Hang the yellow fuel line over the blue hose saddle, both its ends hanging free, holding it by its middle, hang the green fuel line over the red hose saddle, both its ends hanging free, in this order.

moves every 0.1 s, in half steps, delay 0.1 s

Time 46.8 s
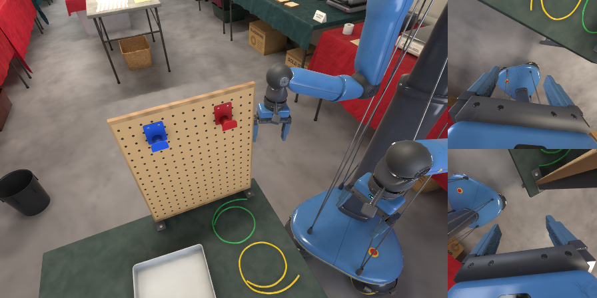C545 R533659415493599492401493491094e612622439 L582659337489599500441494581094e662617366

hold
B501504500
B503514500
B505527500
B508540500
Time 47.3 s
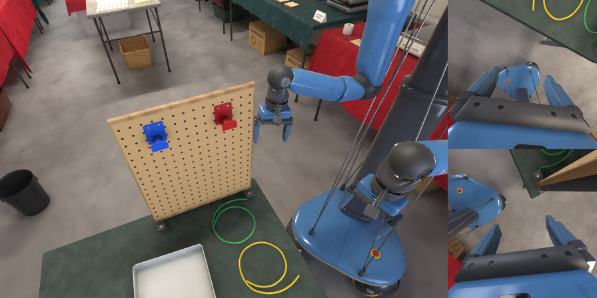C545 R535659413494599491401493491094e614622437 L584659335490599499441495581094e663617364

B510550501
B512556501
B512559501
B512558500
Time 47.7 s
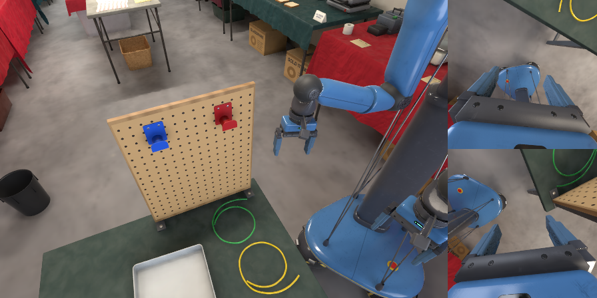C545 R553659396493599492401493490094e628622422 L602659318489599500441494581094e678617349

B511554500
B510546500
B507537501
B505525501
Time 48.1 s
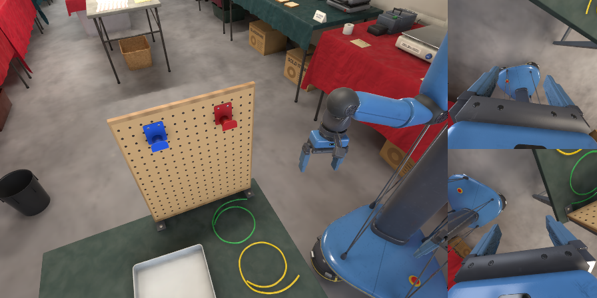C545 R569659379493599492401492490094e646622405 L618659302489599500441493581094e696617332

B503512500
hold
hold
hold
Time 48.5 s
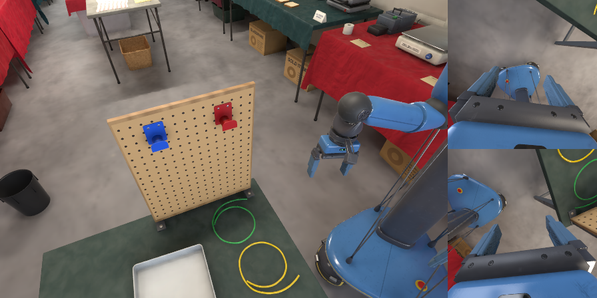C545 R572659376493599492401492490094e651622400 L622659298489599500441493581094e701617327

hold
hold
hold
hold
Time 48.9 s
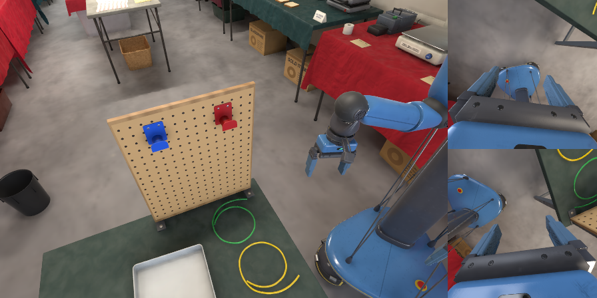C545 R572659376493599492401493490094e650622401 L621659299489599500441494581094e700617327

hold
hold
R479500487491512503460
R458500467481526506460
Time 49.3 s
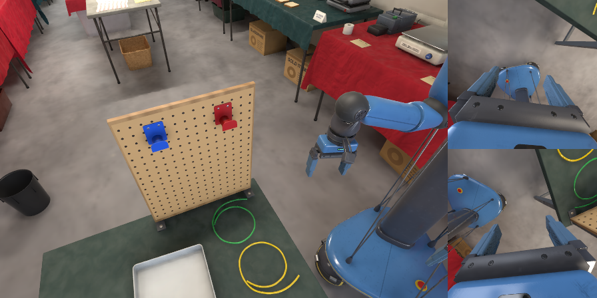C545 R571659376493599491401492491094e650622400 L621659299489599500441494581094e701617327

R444500454473534510460
R436502447468538513500
R428508444466542512460
R424514443465544511460
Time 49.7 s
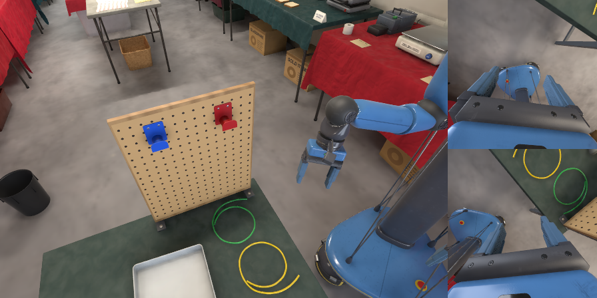C545 R559660366481595474403487520067e646622399 L621659298489599500441494581094e701617327

R423518440464544513472
R423524440464544513500
R423528440466544514500
R425534441466544514500
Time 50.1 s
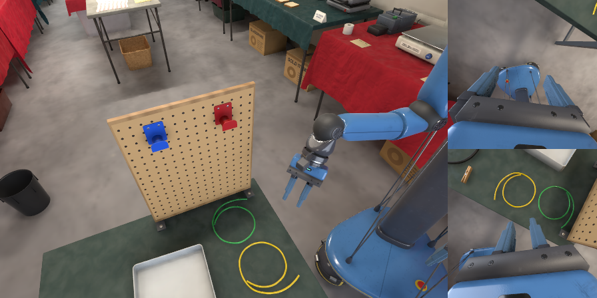C545 R541664353463584460417489554032e641623398 L621659299489599500441494581094e701617327

R432536445470540513500
R442534453473534510500
R451528463478526509500
R463524473485520508500
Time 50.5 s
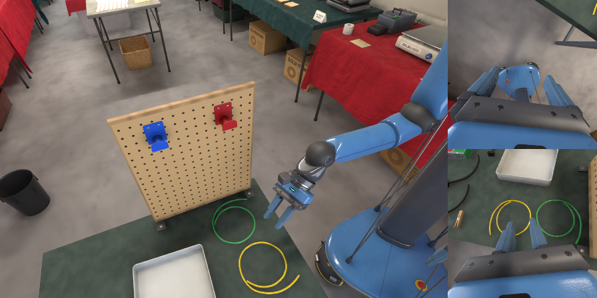C545 R527672341445571456436498577032e635623396 L621659298489599500441494581094e701617327

R482514485492512506500
R496504494
hold
hold
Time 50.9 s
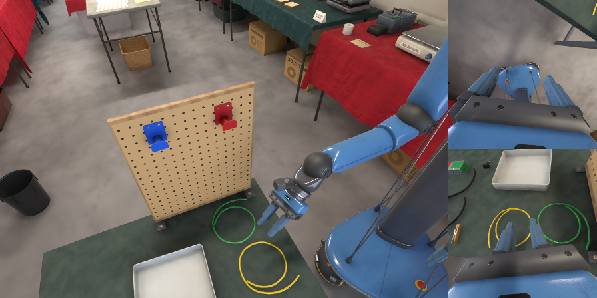C545 R523675338439567457442500581032e632622394 L621659299489599500441494581094e701617327

R489522501500502500492
R477548499500506500500
R472560497500508500500
R473562497500508500500
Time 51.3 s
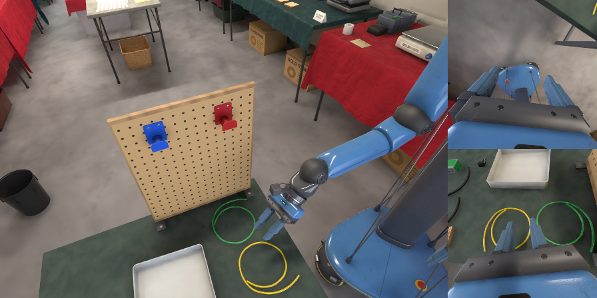C545 R520682338438567458444500583029e629622393 L621659299489599500441494581094e701617327

R477558499500506500500
R481552500500506500500
R489542501
R497532501
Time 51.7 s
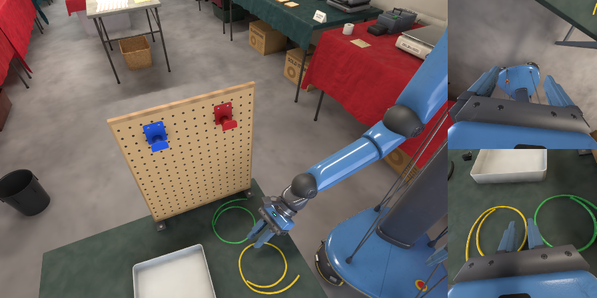C545 R515694338436567461448500586024e620620389 L621659298489599500441494581094e701617327

R500524500
R501520503
R500512500
R500506500
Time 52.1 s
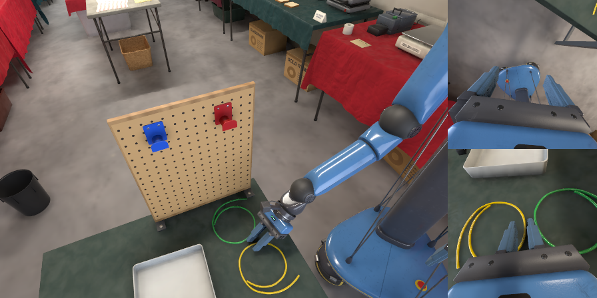C545 R515699338436566461448500586023e616619388 L621659299489599500441494581094e701617327

hold
R500506500501500498476
hold
hold
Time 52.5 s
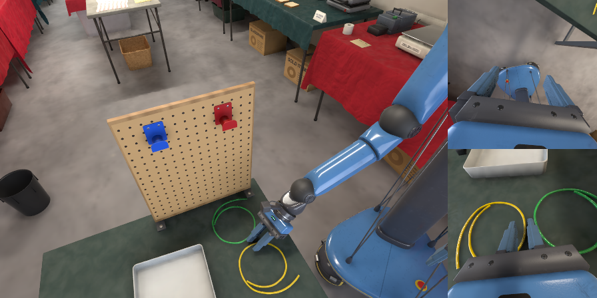C545 R515699338436566461448500586023e616619388 L621659299489599500441494581094e701617327

hold
R500506500
hold
hold
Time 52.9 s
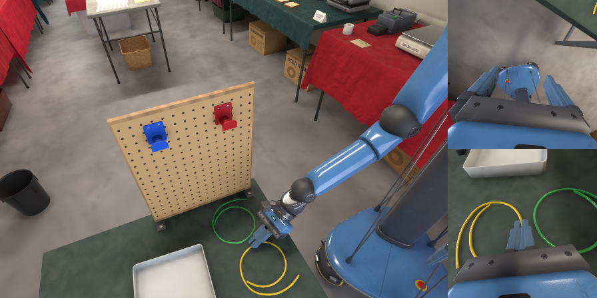C545 R515699338436566461448500586003e616619388 L622659299489599500441494581094e701617327

hold
R499480491504494501500
R499450485508490503500
R496426482509488505500
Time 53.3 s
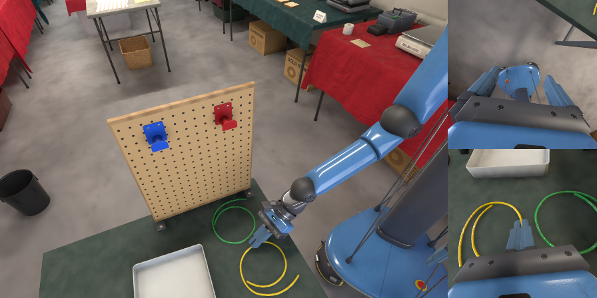C545 R515696337437567461446498584003e617620388 L621659299489599500441494581094e701617327

R497418482508486507500
R497412482508488507500
R495410484510490508500
R491406484512492508500
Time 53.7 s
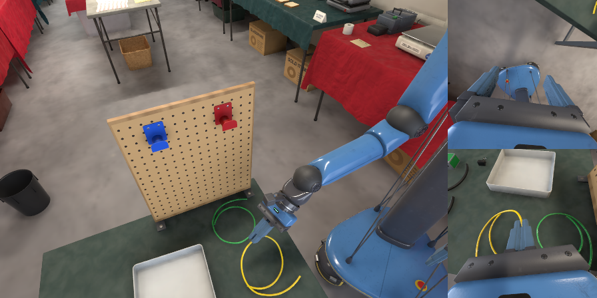C545 R515677333437567460439490578003e622621390 L621659299489599500441494581094e700617327

R489404484511494510500
R486400485513496511500
R484398486515498511500
R484396486513500511500
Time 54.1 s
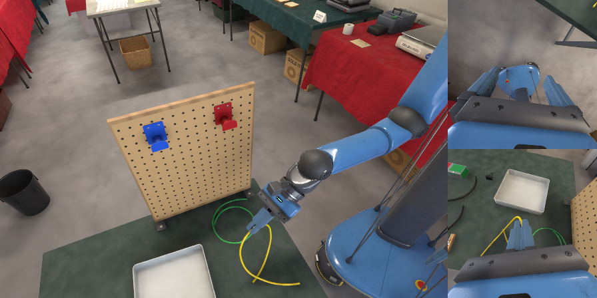C545 R512656330434566464437477574003e622621389 L621659299489599500441494581094e701617327

R485396487513500511500
R485398489515500513500
R480398489515500513500
R470400494515502511500
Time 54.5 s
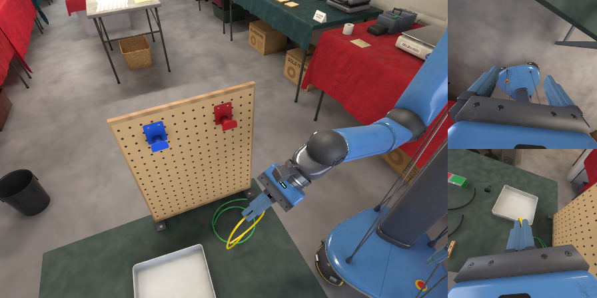C545 R509633327428563471440463571003e617619385 L621659299489599500441494581094e701617327

R458404499515506511500
R444414509517510512500
R430422521517514512500
R418440530515518511500
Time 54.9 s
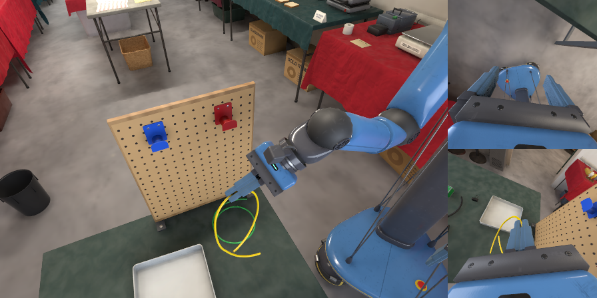C545 R498613328421559483447450569003e607614377 L621659299489599500441494581094e701617327

R410454535516522510500
R411470538514522509500
R418480538510522508500
R432488532508518507500
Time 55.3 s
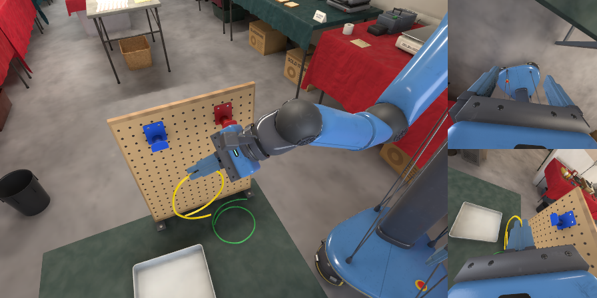C545 R479604336416554502462439570003e593606371 L621659299489599500441494581094e701617327

R452490524506512506500
R474494515503506503500
hold
hold
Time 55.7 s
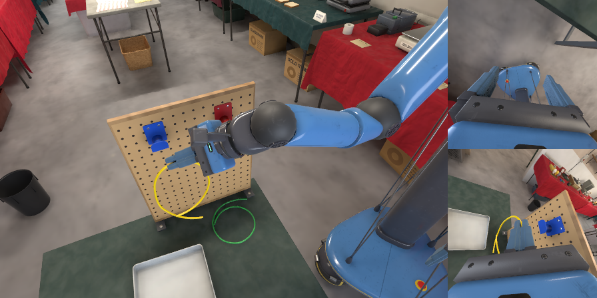C545 R470602340415552511470435570003e586600369 L621659299489599500441494581094e701617327

hold
hold
hold
R501502498
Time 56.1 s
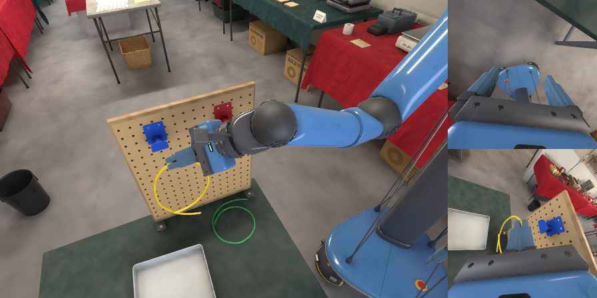C545 R470602340415551510470436570003e586600369 L621659299489599500441494581094e701617327

hold
hold
hold
hold
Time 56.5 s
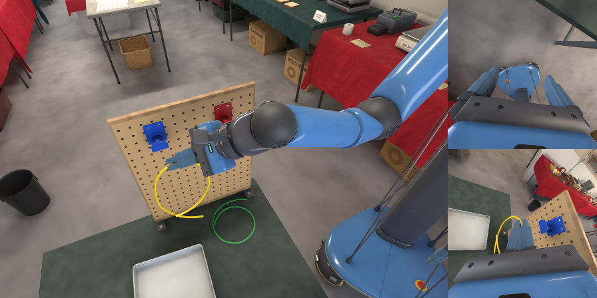C545 R470602340415552510470436570003e586600369 L621659299489599500441494581094e701617327

hold
R490484518500504500500
R479468537499506502500
R473460550497506501500
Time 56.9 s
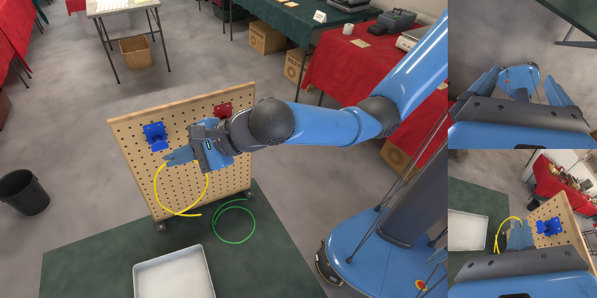C545 R468600342415551512471435571003e585599369 L621659298489599500441494581094e701617327

R471462556500506500500
R471472556500506500500
R475488555
R483502551500504500500
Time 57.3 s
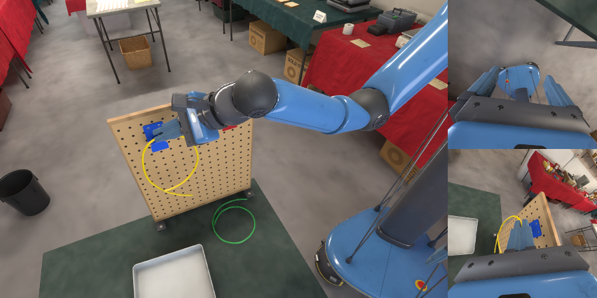C545 R462594354415551515474436572003e580596372 L621659299489599500441494581094e701617327

R492514542
R503522528
R511524516
R514522509
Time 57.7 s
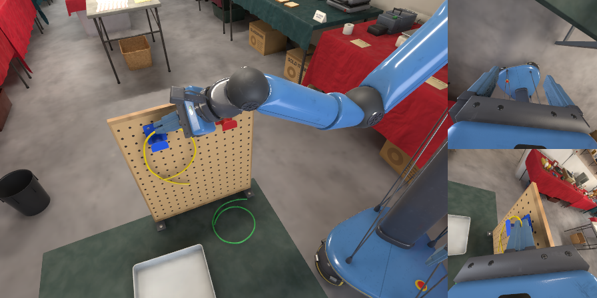C545 R461597362416551516475436573003e580597376 L621659299489599500441494581094e701617327

R513518504
R508510503
hold
hold
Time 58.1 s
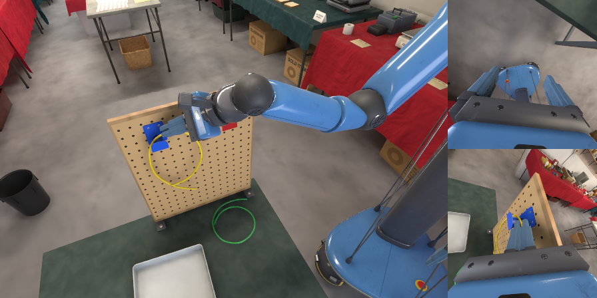C545 R463600363416551516475436573003e583600378 L621659299489599500441494581094e701617327

R500500500500500500511
hold
hold
hold
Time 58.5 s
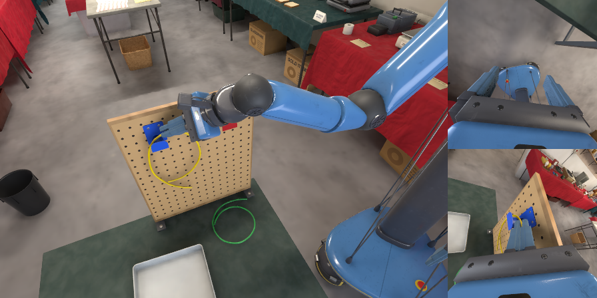C545 R463601363416551516475436573003e583600378 L621659299489599500441494581094e701617327

hold
R500498500
hold
R515502501
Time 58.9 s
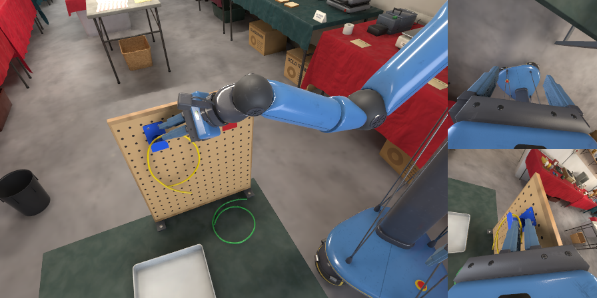C545 R463600363416551516475436573014e582600378 L621659299489599500441494581094e701617327

R535504501
R548502489
R553494469
R551490456
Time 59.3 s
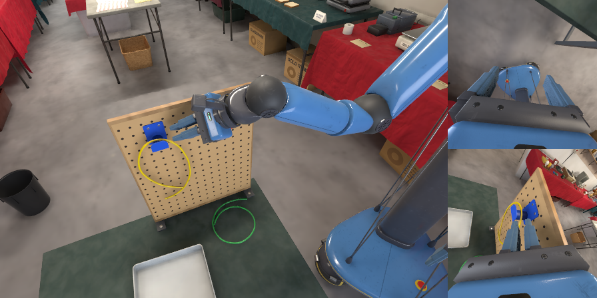C545 R471601361416551516475436573014e587604378 L621659299489599500441494581094e701617327

R547490455
R532496468
hold
R500500500
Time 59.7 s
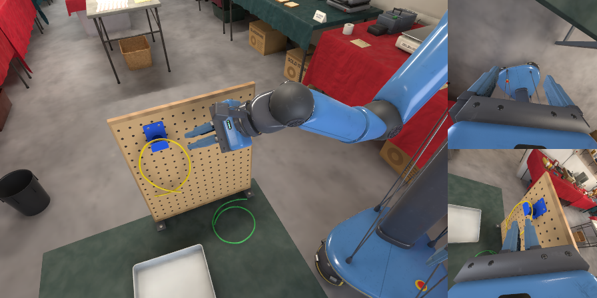C545 R479599353416551516475436573014e592606375 L621659298489599500441494581094e701617327

hold
hold
hold
hold
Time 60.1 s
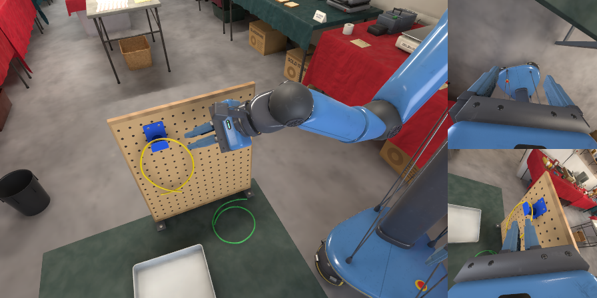C545 R479599353416551516475436573014e592606375 L621659299489599500441494581094e701617327

hold
R500498500
hold
hold
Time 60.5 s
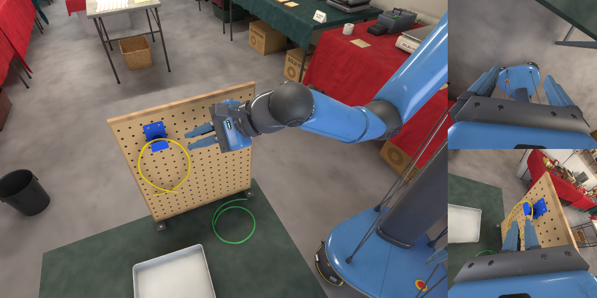C545 R479599353416551516475436573014e592606375 L621659298489599500441494581094e701617327

hold
R514526496494494498518
R525558494487488494500
R534580494482486490500
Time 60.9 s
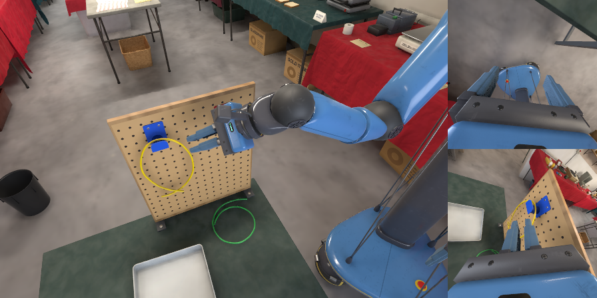C545 R481604352416553512472439574014e593607375 L621659298489599500441494581094e701617327

R536588493480484489500
R539596492479484489500
R539598490479484489500
R539600490479486489500
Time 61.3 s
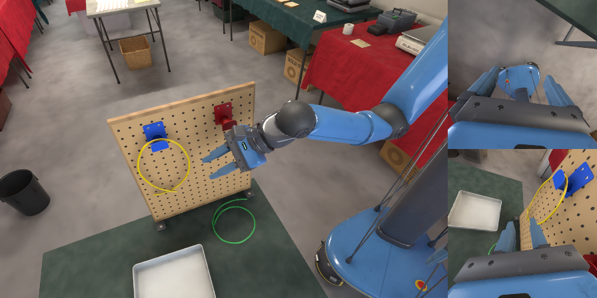C545 R489623351420560494459453578032e604614382 L621659299489599500441494581094e701617327

R542598489479488489500
R541598491480492489500
R539598490480494491500
R539598490480494491500
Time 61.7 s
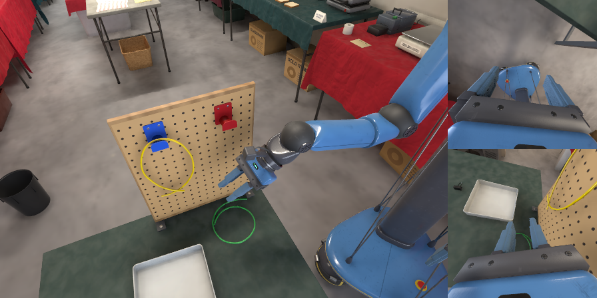C545 R497645348427564478449469581032e614619388 L621659299489599500441494581094e701617327

R539598492480496489500
R539596492480500489500
R539594492482502490500
R537592491484502490500
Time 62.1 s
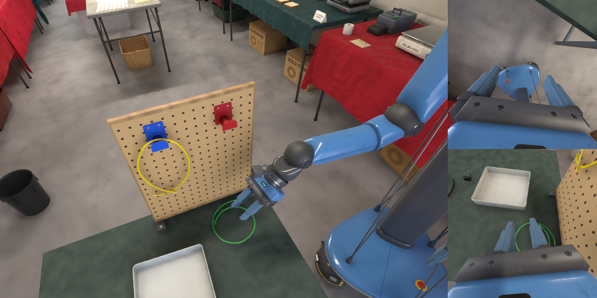C545 R506667346432566467446486583032e621621391 L621659299489599500441494581094e701617327

R532582492484504492500
R527568494485504493500
R520550496491502495500
R511526499497502497500
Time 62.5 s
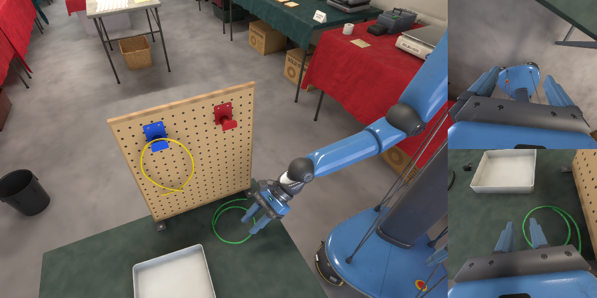C545 R512684345435565462448498585032e623621392 L621659299489599500441494581094e701617327

R504508499
hold
hold
hold
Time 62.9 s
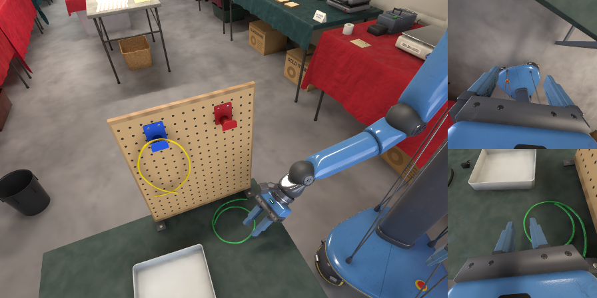C545 R513686345435566462449499586032e623621392 L621659299489599500441494581094e701617327

hold
hold
R486514491498502499500
R474528483498504499500
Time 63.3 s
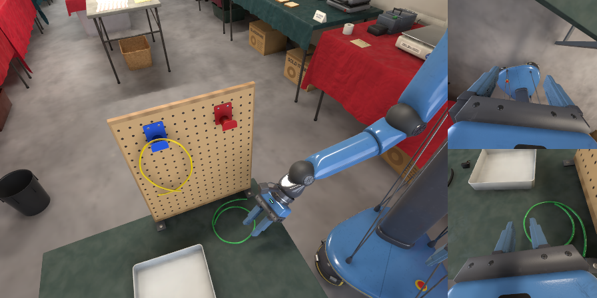C545 R513686345435566462449499586032e623621392 L621659299489599500441494581094e701617327

R472534484
R477536488500502500500
R488532492
R497526497500502500500
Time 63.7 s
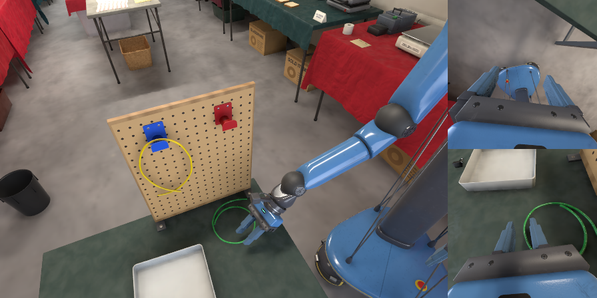C545 R507694341434566463451500587032e613618388 L621659298489599500441494581094e701617327

R502520501
R501514503
R501510503
R500504500
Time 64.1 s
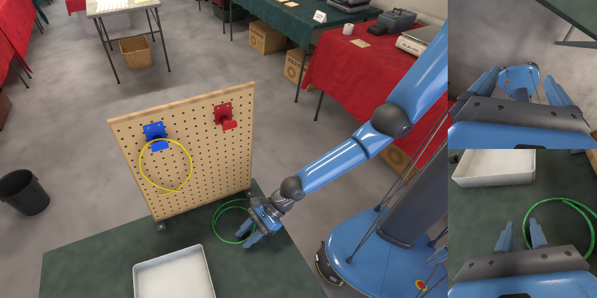C545 R507698341434566463451500587032e609617386 L621659299489599500441494581094e701617327

hold
R498500499500500500468
hold
hold
hold
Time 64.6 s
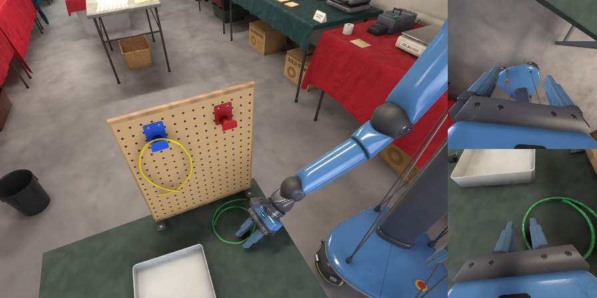C545 R507699341434566463451500587032e609617386 L621659299489599500441494581094e701617327

hold
hold
hold
hold
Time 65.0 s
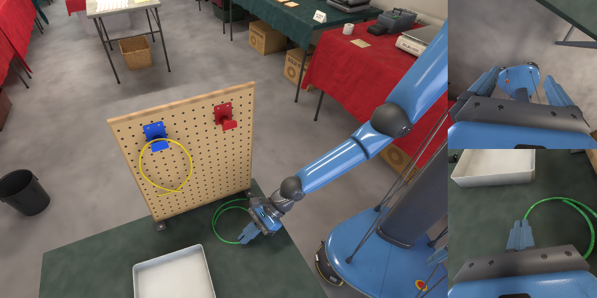C545 R507699341434566463451500587003e609617386 L621659299489599500441494581094e701617327

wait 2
R499470502503498503500
R497440508507496504500
R498422512509494505500
R497414514509494505500 L502498501
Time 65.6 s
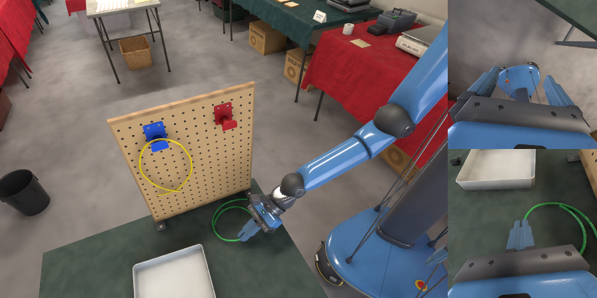C545 R507692342434566464450497587003e613618388 L621659298489599500441494581094e701617327

R498408512511496506500
R497404509513498506500
R497400508515500507500
R502396507516500510500
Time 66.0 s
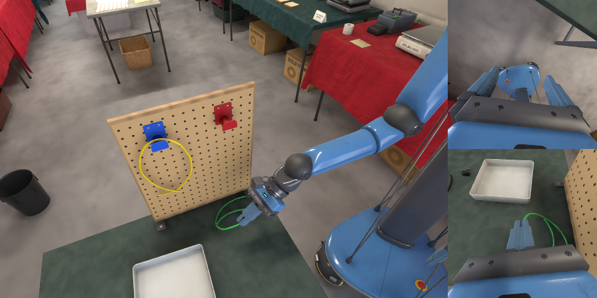C545 R506672345432565467448488584003e620621391 L621659299489599500441494581094e701617327

R503390505518502510500
R503390505518502510500
R503390505516502510500
R503390505516502510500
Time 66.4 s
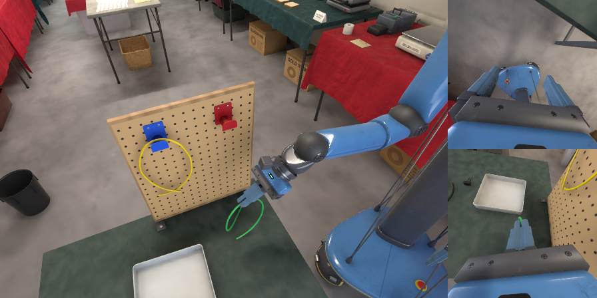C545 R507648346427564476450473582003e623621391 L621659299489599500441494581094e701617327

R502390507518504510500
R503390509520506511500
R504390518521508511500
R508394526525512513500
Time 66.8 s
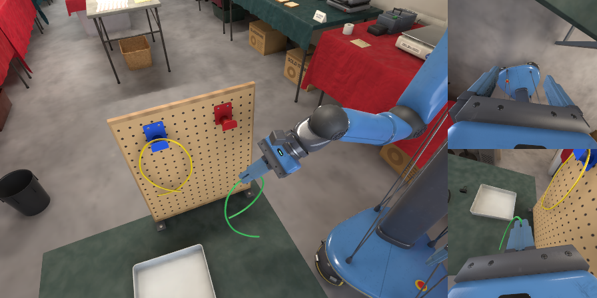C545 R508624348422561487455459579003e620620388 L621659299489599500441494581094e701617327

R509410535525516513500
R510432539523520512500
R507454536518518510500
R506474527513514506500
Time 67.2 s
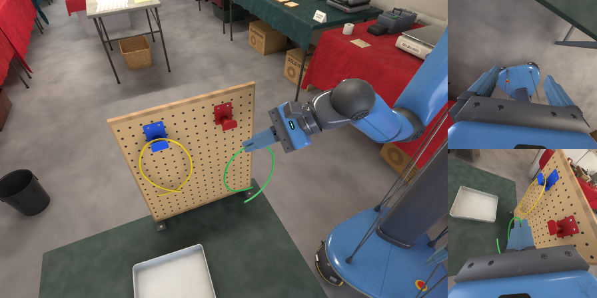C545 R510605355416554506468441575003e616619384 L621659299489599500441494581094e701617327

R503488516507508504500
hold
hold
hold
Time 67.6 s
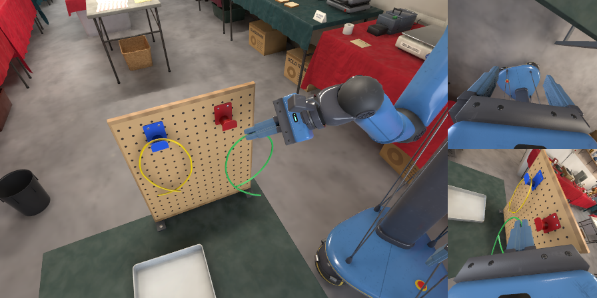C545 R511601359415550515475436573003e616619384 L621659299489599500441494581094e701617327

hold
hold
hold
R487482519
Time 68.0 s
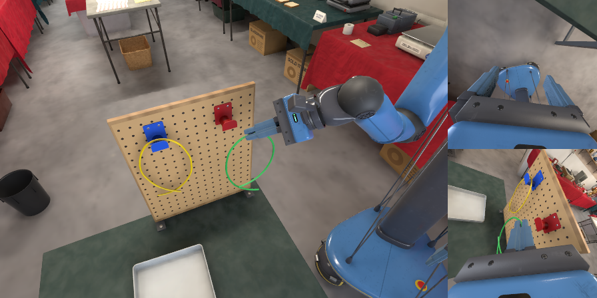C545 R511601359415550515475436573003e616619384 L621659299489599500441494581094e701617327

R472464539503500499500
R463460553
R463468559
R471486560
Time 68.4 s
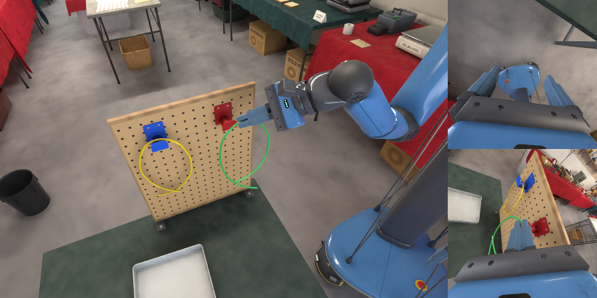C545 R506596366415551515475436572003e611617384 L621659298489599500441494581094e701617327

R482504555
R497518539
R511524523
R515526511
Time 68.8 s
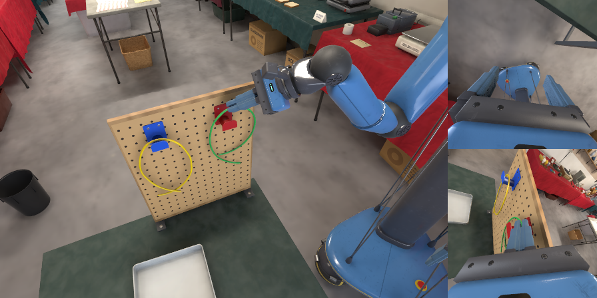C545 R501596378415551515475436572003e610617388 L621659299489599500441494581094e701617327

R513522506
R507512504
R503504503
hold
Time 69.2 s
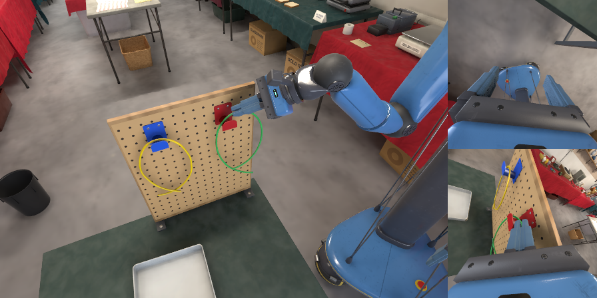C545 R504600379415550515475435572003e614619390 L621659298489599500441494581094e701617327

hold
R500500500500500500511
hold
hold
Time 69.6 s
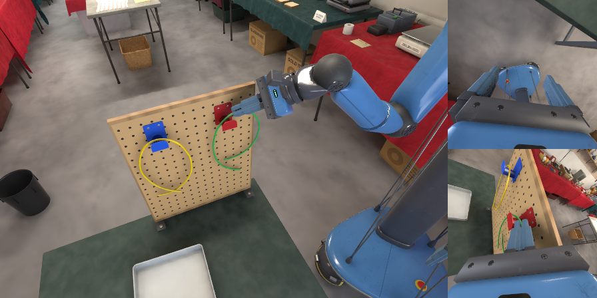C545 R504600380415550516475436572003e615619390 L621659299489599500441494581094e701617327

hold
R502500501
R516502501
R534504501
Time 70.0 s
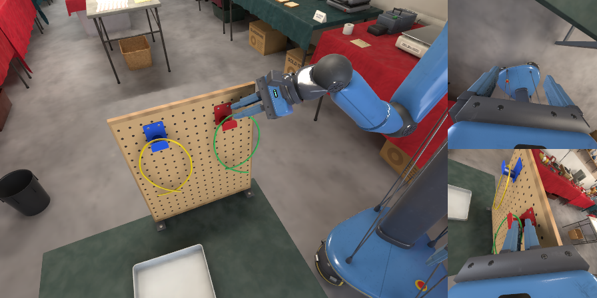C545 R504601380415550516475436572014e615619390 L621659299489599500441494581094e701617327

R545502486
R549498466500502500540
R548496451500502500540
R544494443500500500540
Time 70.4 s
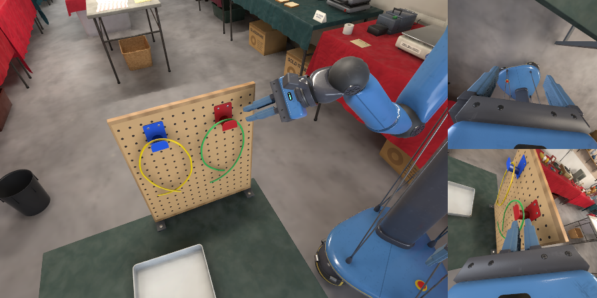C545 R513601376415550516475435572014e621621390 L621659299489599500441494581094e701617327

R542494443500500500540
R544496445500500500538
R542496449
R539494454
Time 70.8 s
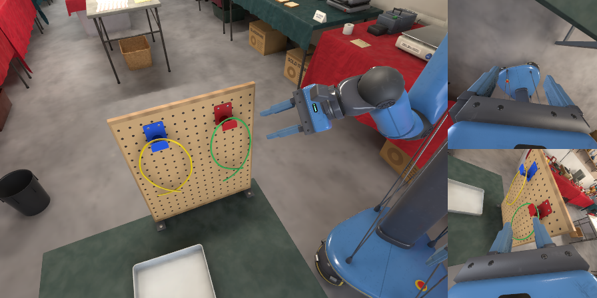C545 R523600364415550516476435572051e625621388 L621659298489599500441494581094e701617327

R525496468
hold
hold
hold
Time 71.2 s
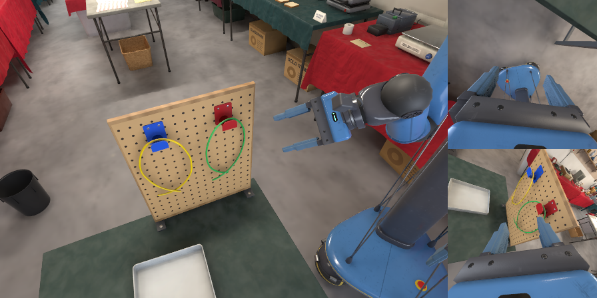C545 R529599357415550516476435572060e626621387 L621659298489599500441494581094e701617327

hold
hold
hold
hold
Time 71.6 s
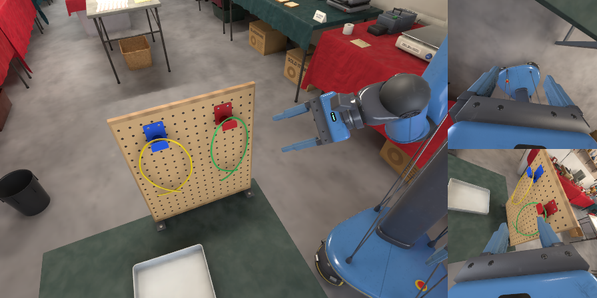C545 R528599357415550516475435572060e626621387 L621659299489599500441494581094e701617327

hold
hold
hold
hold
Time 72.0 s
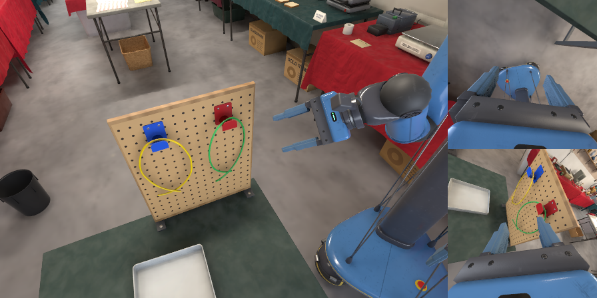C545 R528599357415550516475435572060e626621387 L621659299489599500441494581094e701617327

hold
hold
hold
hold
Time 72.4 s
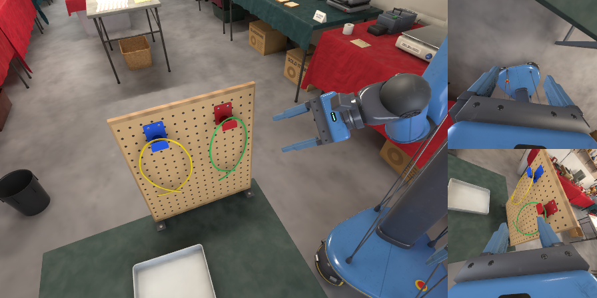C545 R528599357415550516475435572060e626621387 L621659299489599500441494581094e701617327

hold
hold
hold
hold
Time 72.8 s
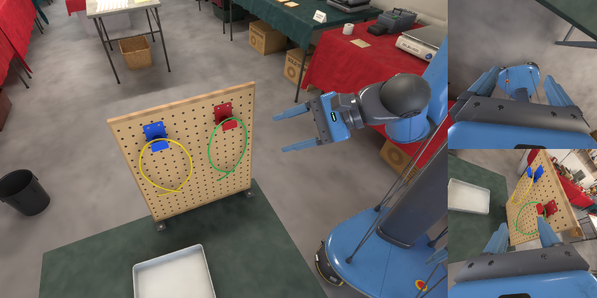C545 R528599357415550516475435572060e626621387 L621659299489599500441494581094e701617327

hold
hold
hold
hold
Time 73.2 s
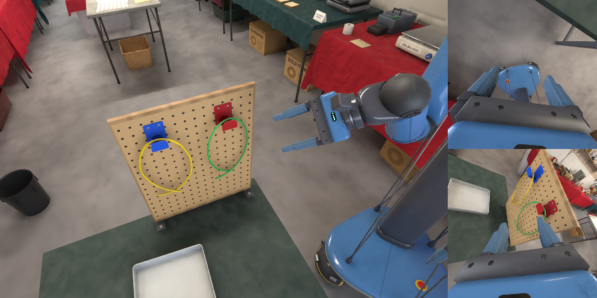C545 R528599357415550516475435572060e626621387 L621659299489599500441494581094e701617327

hold
hold
hold
hold
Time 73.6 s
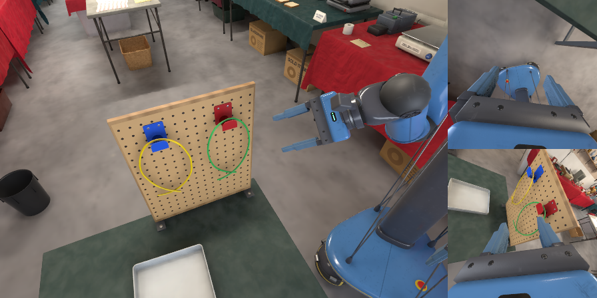C545 R528599357415550516475435572060e626621387 L621659299489599500441494581094e701617327

hold
hold
hold
hold
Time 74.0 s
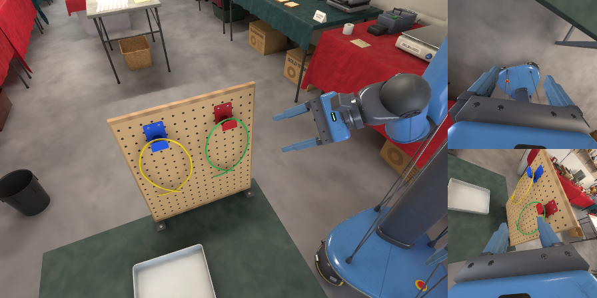C545 R528599357415550516475435572060e626621387 L621659299489599500441494581094e701617327

hold
hold
hold
hold
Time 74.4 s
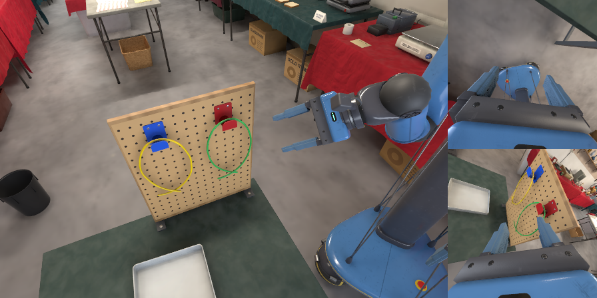C545 R528599357415550516475435572060e626621387 L621659299489599500441494581094e701617327

hold
hold
hold
hold
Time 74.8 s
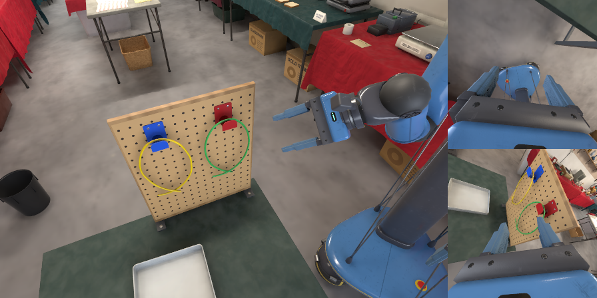C545 R528599357415550516475435572060e626621387 L621659299489599500441494581094e701617327

hold
hold
hold
hold
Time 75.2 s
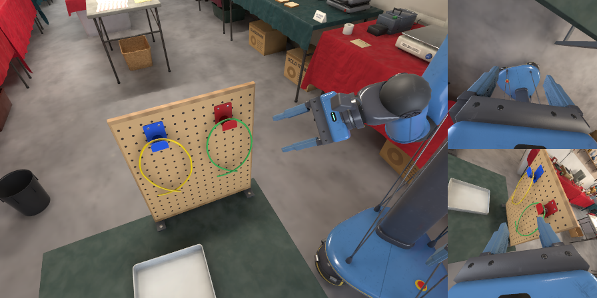C545 R528599357415550516475435572060e626621387 L621659299489599500441494581094e701617327

hold
hold
hold
hold
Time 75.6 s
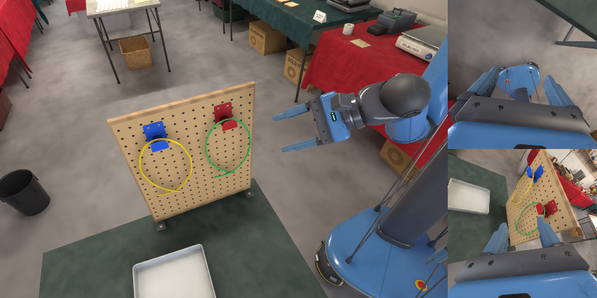C545 R528599357415550516475435572060e626621387 L621659299489599500441494581094e701617327

done
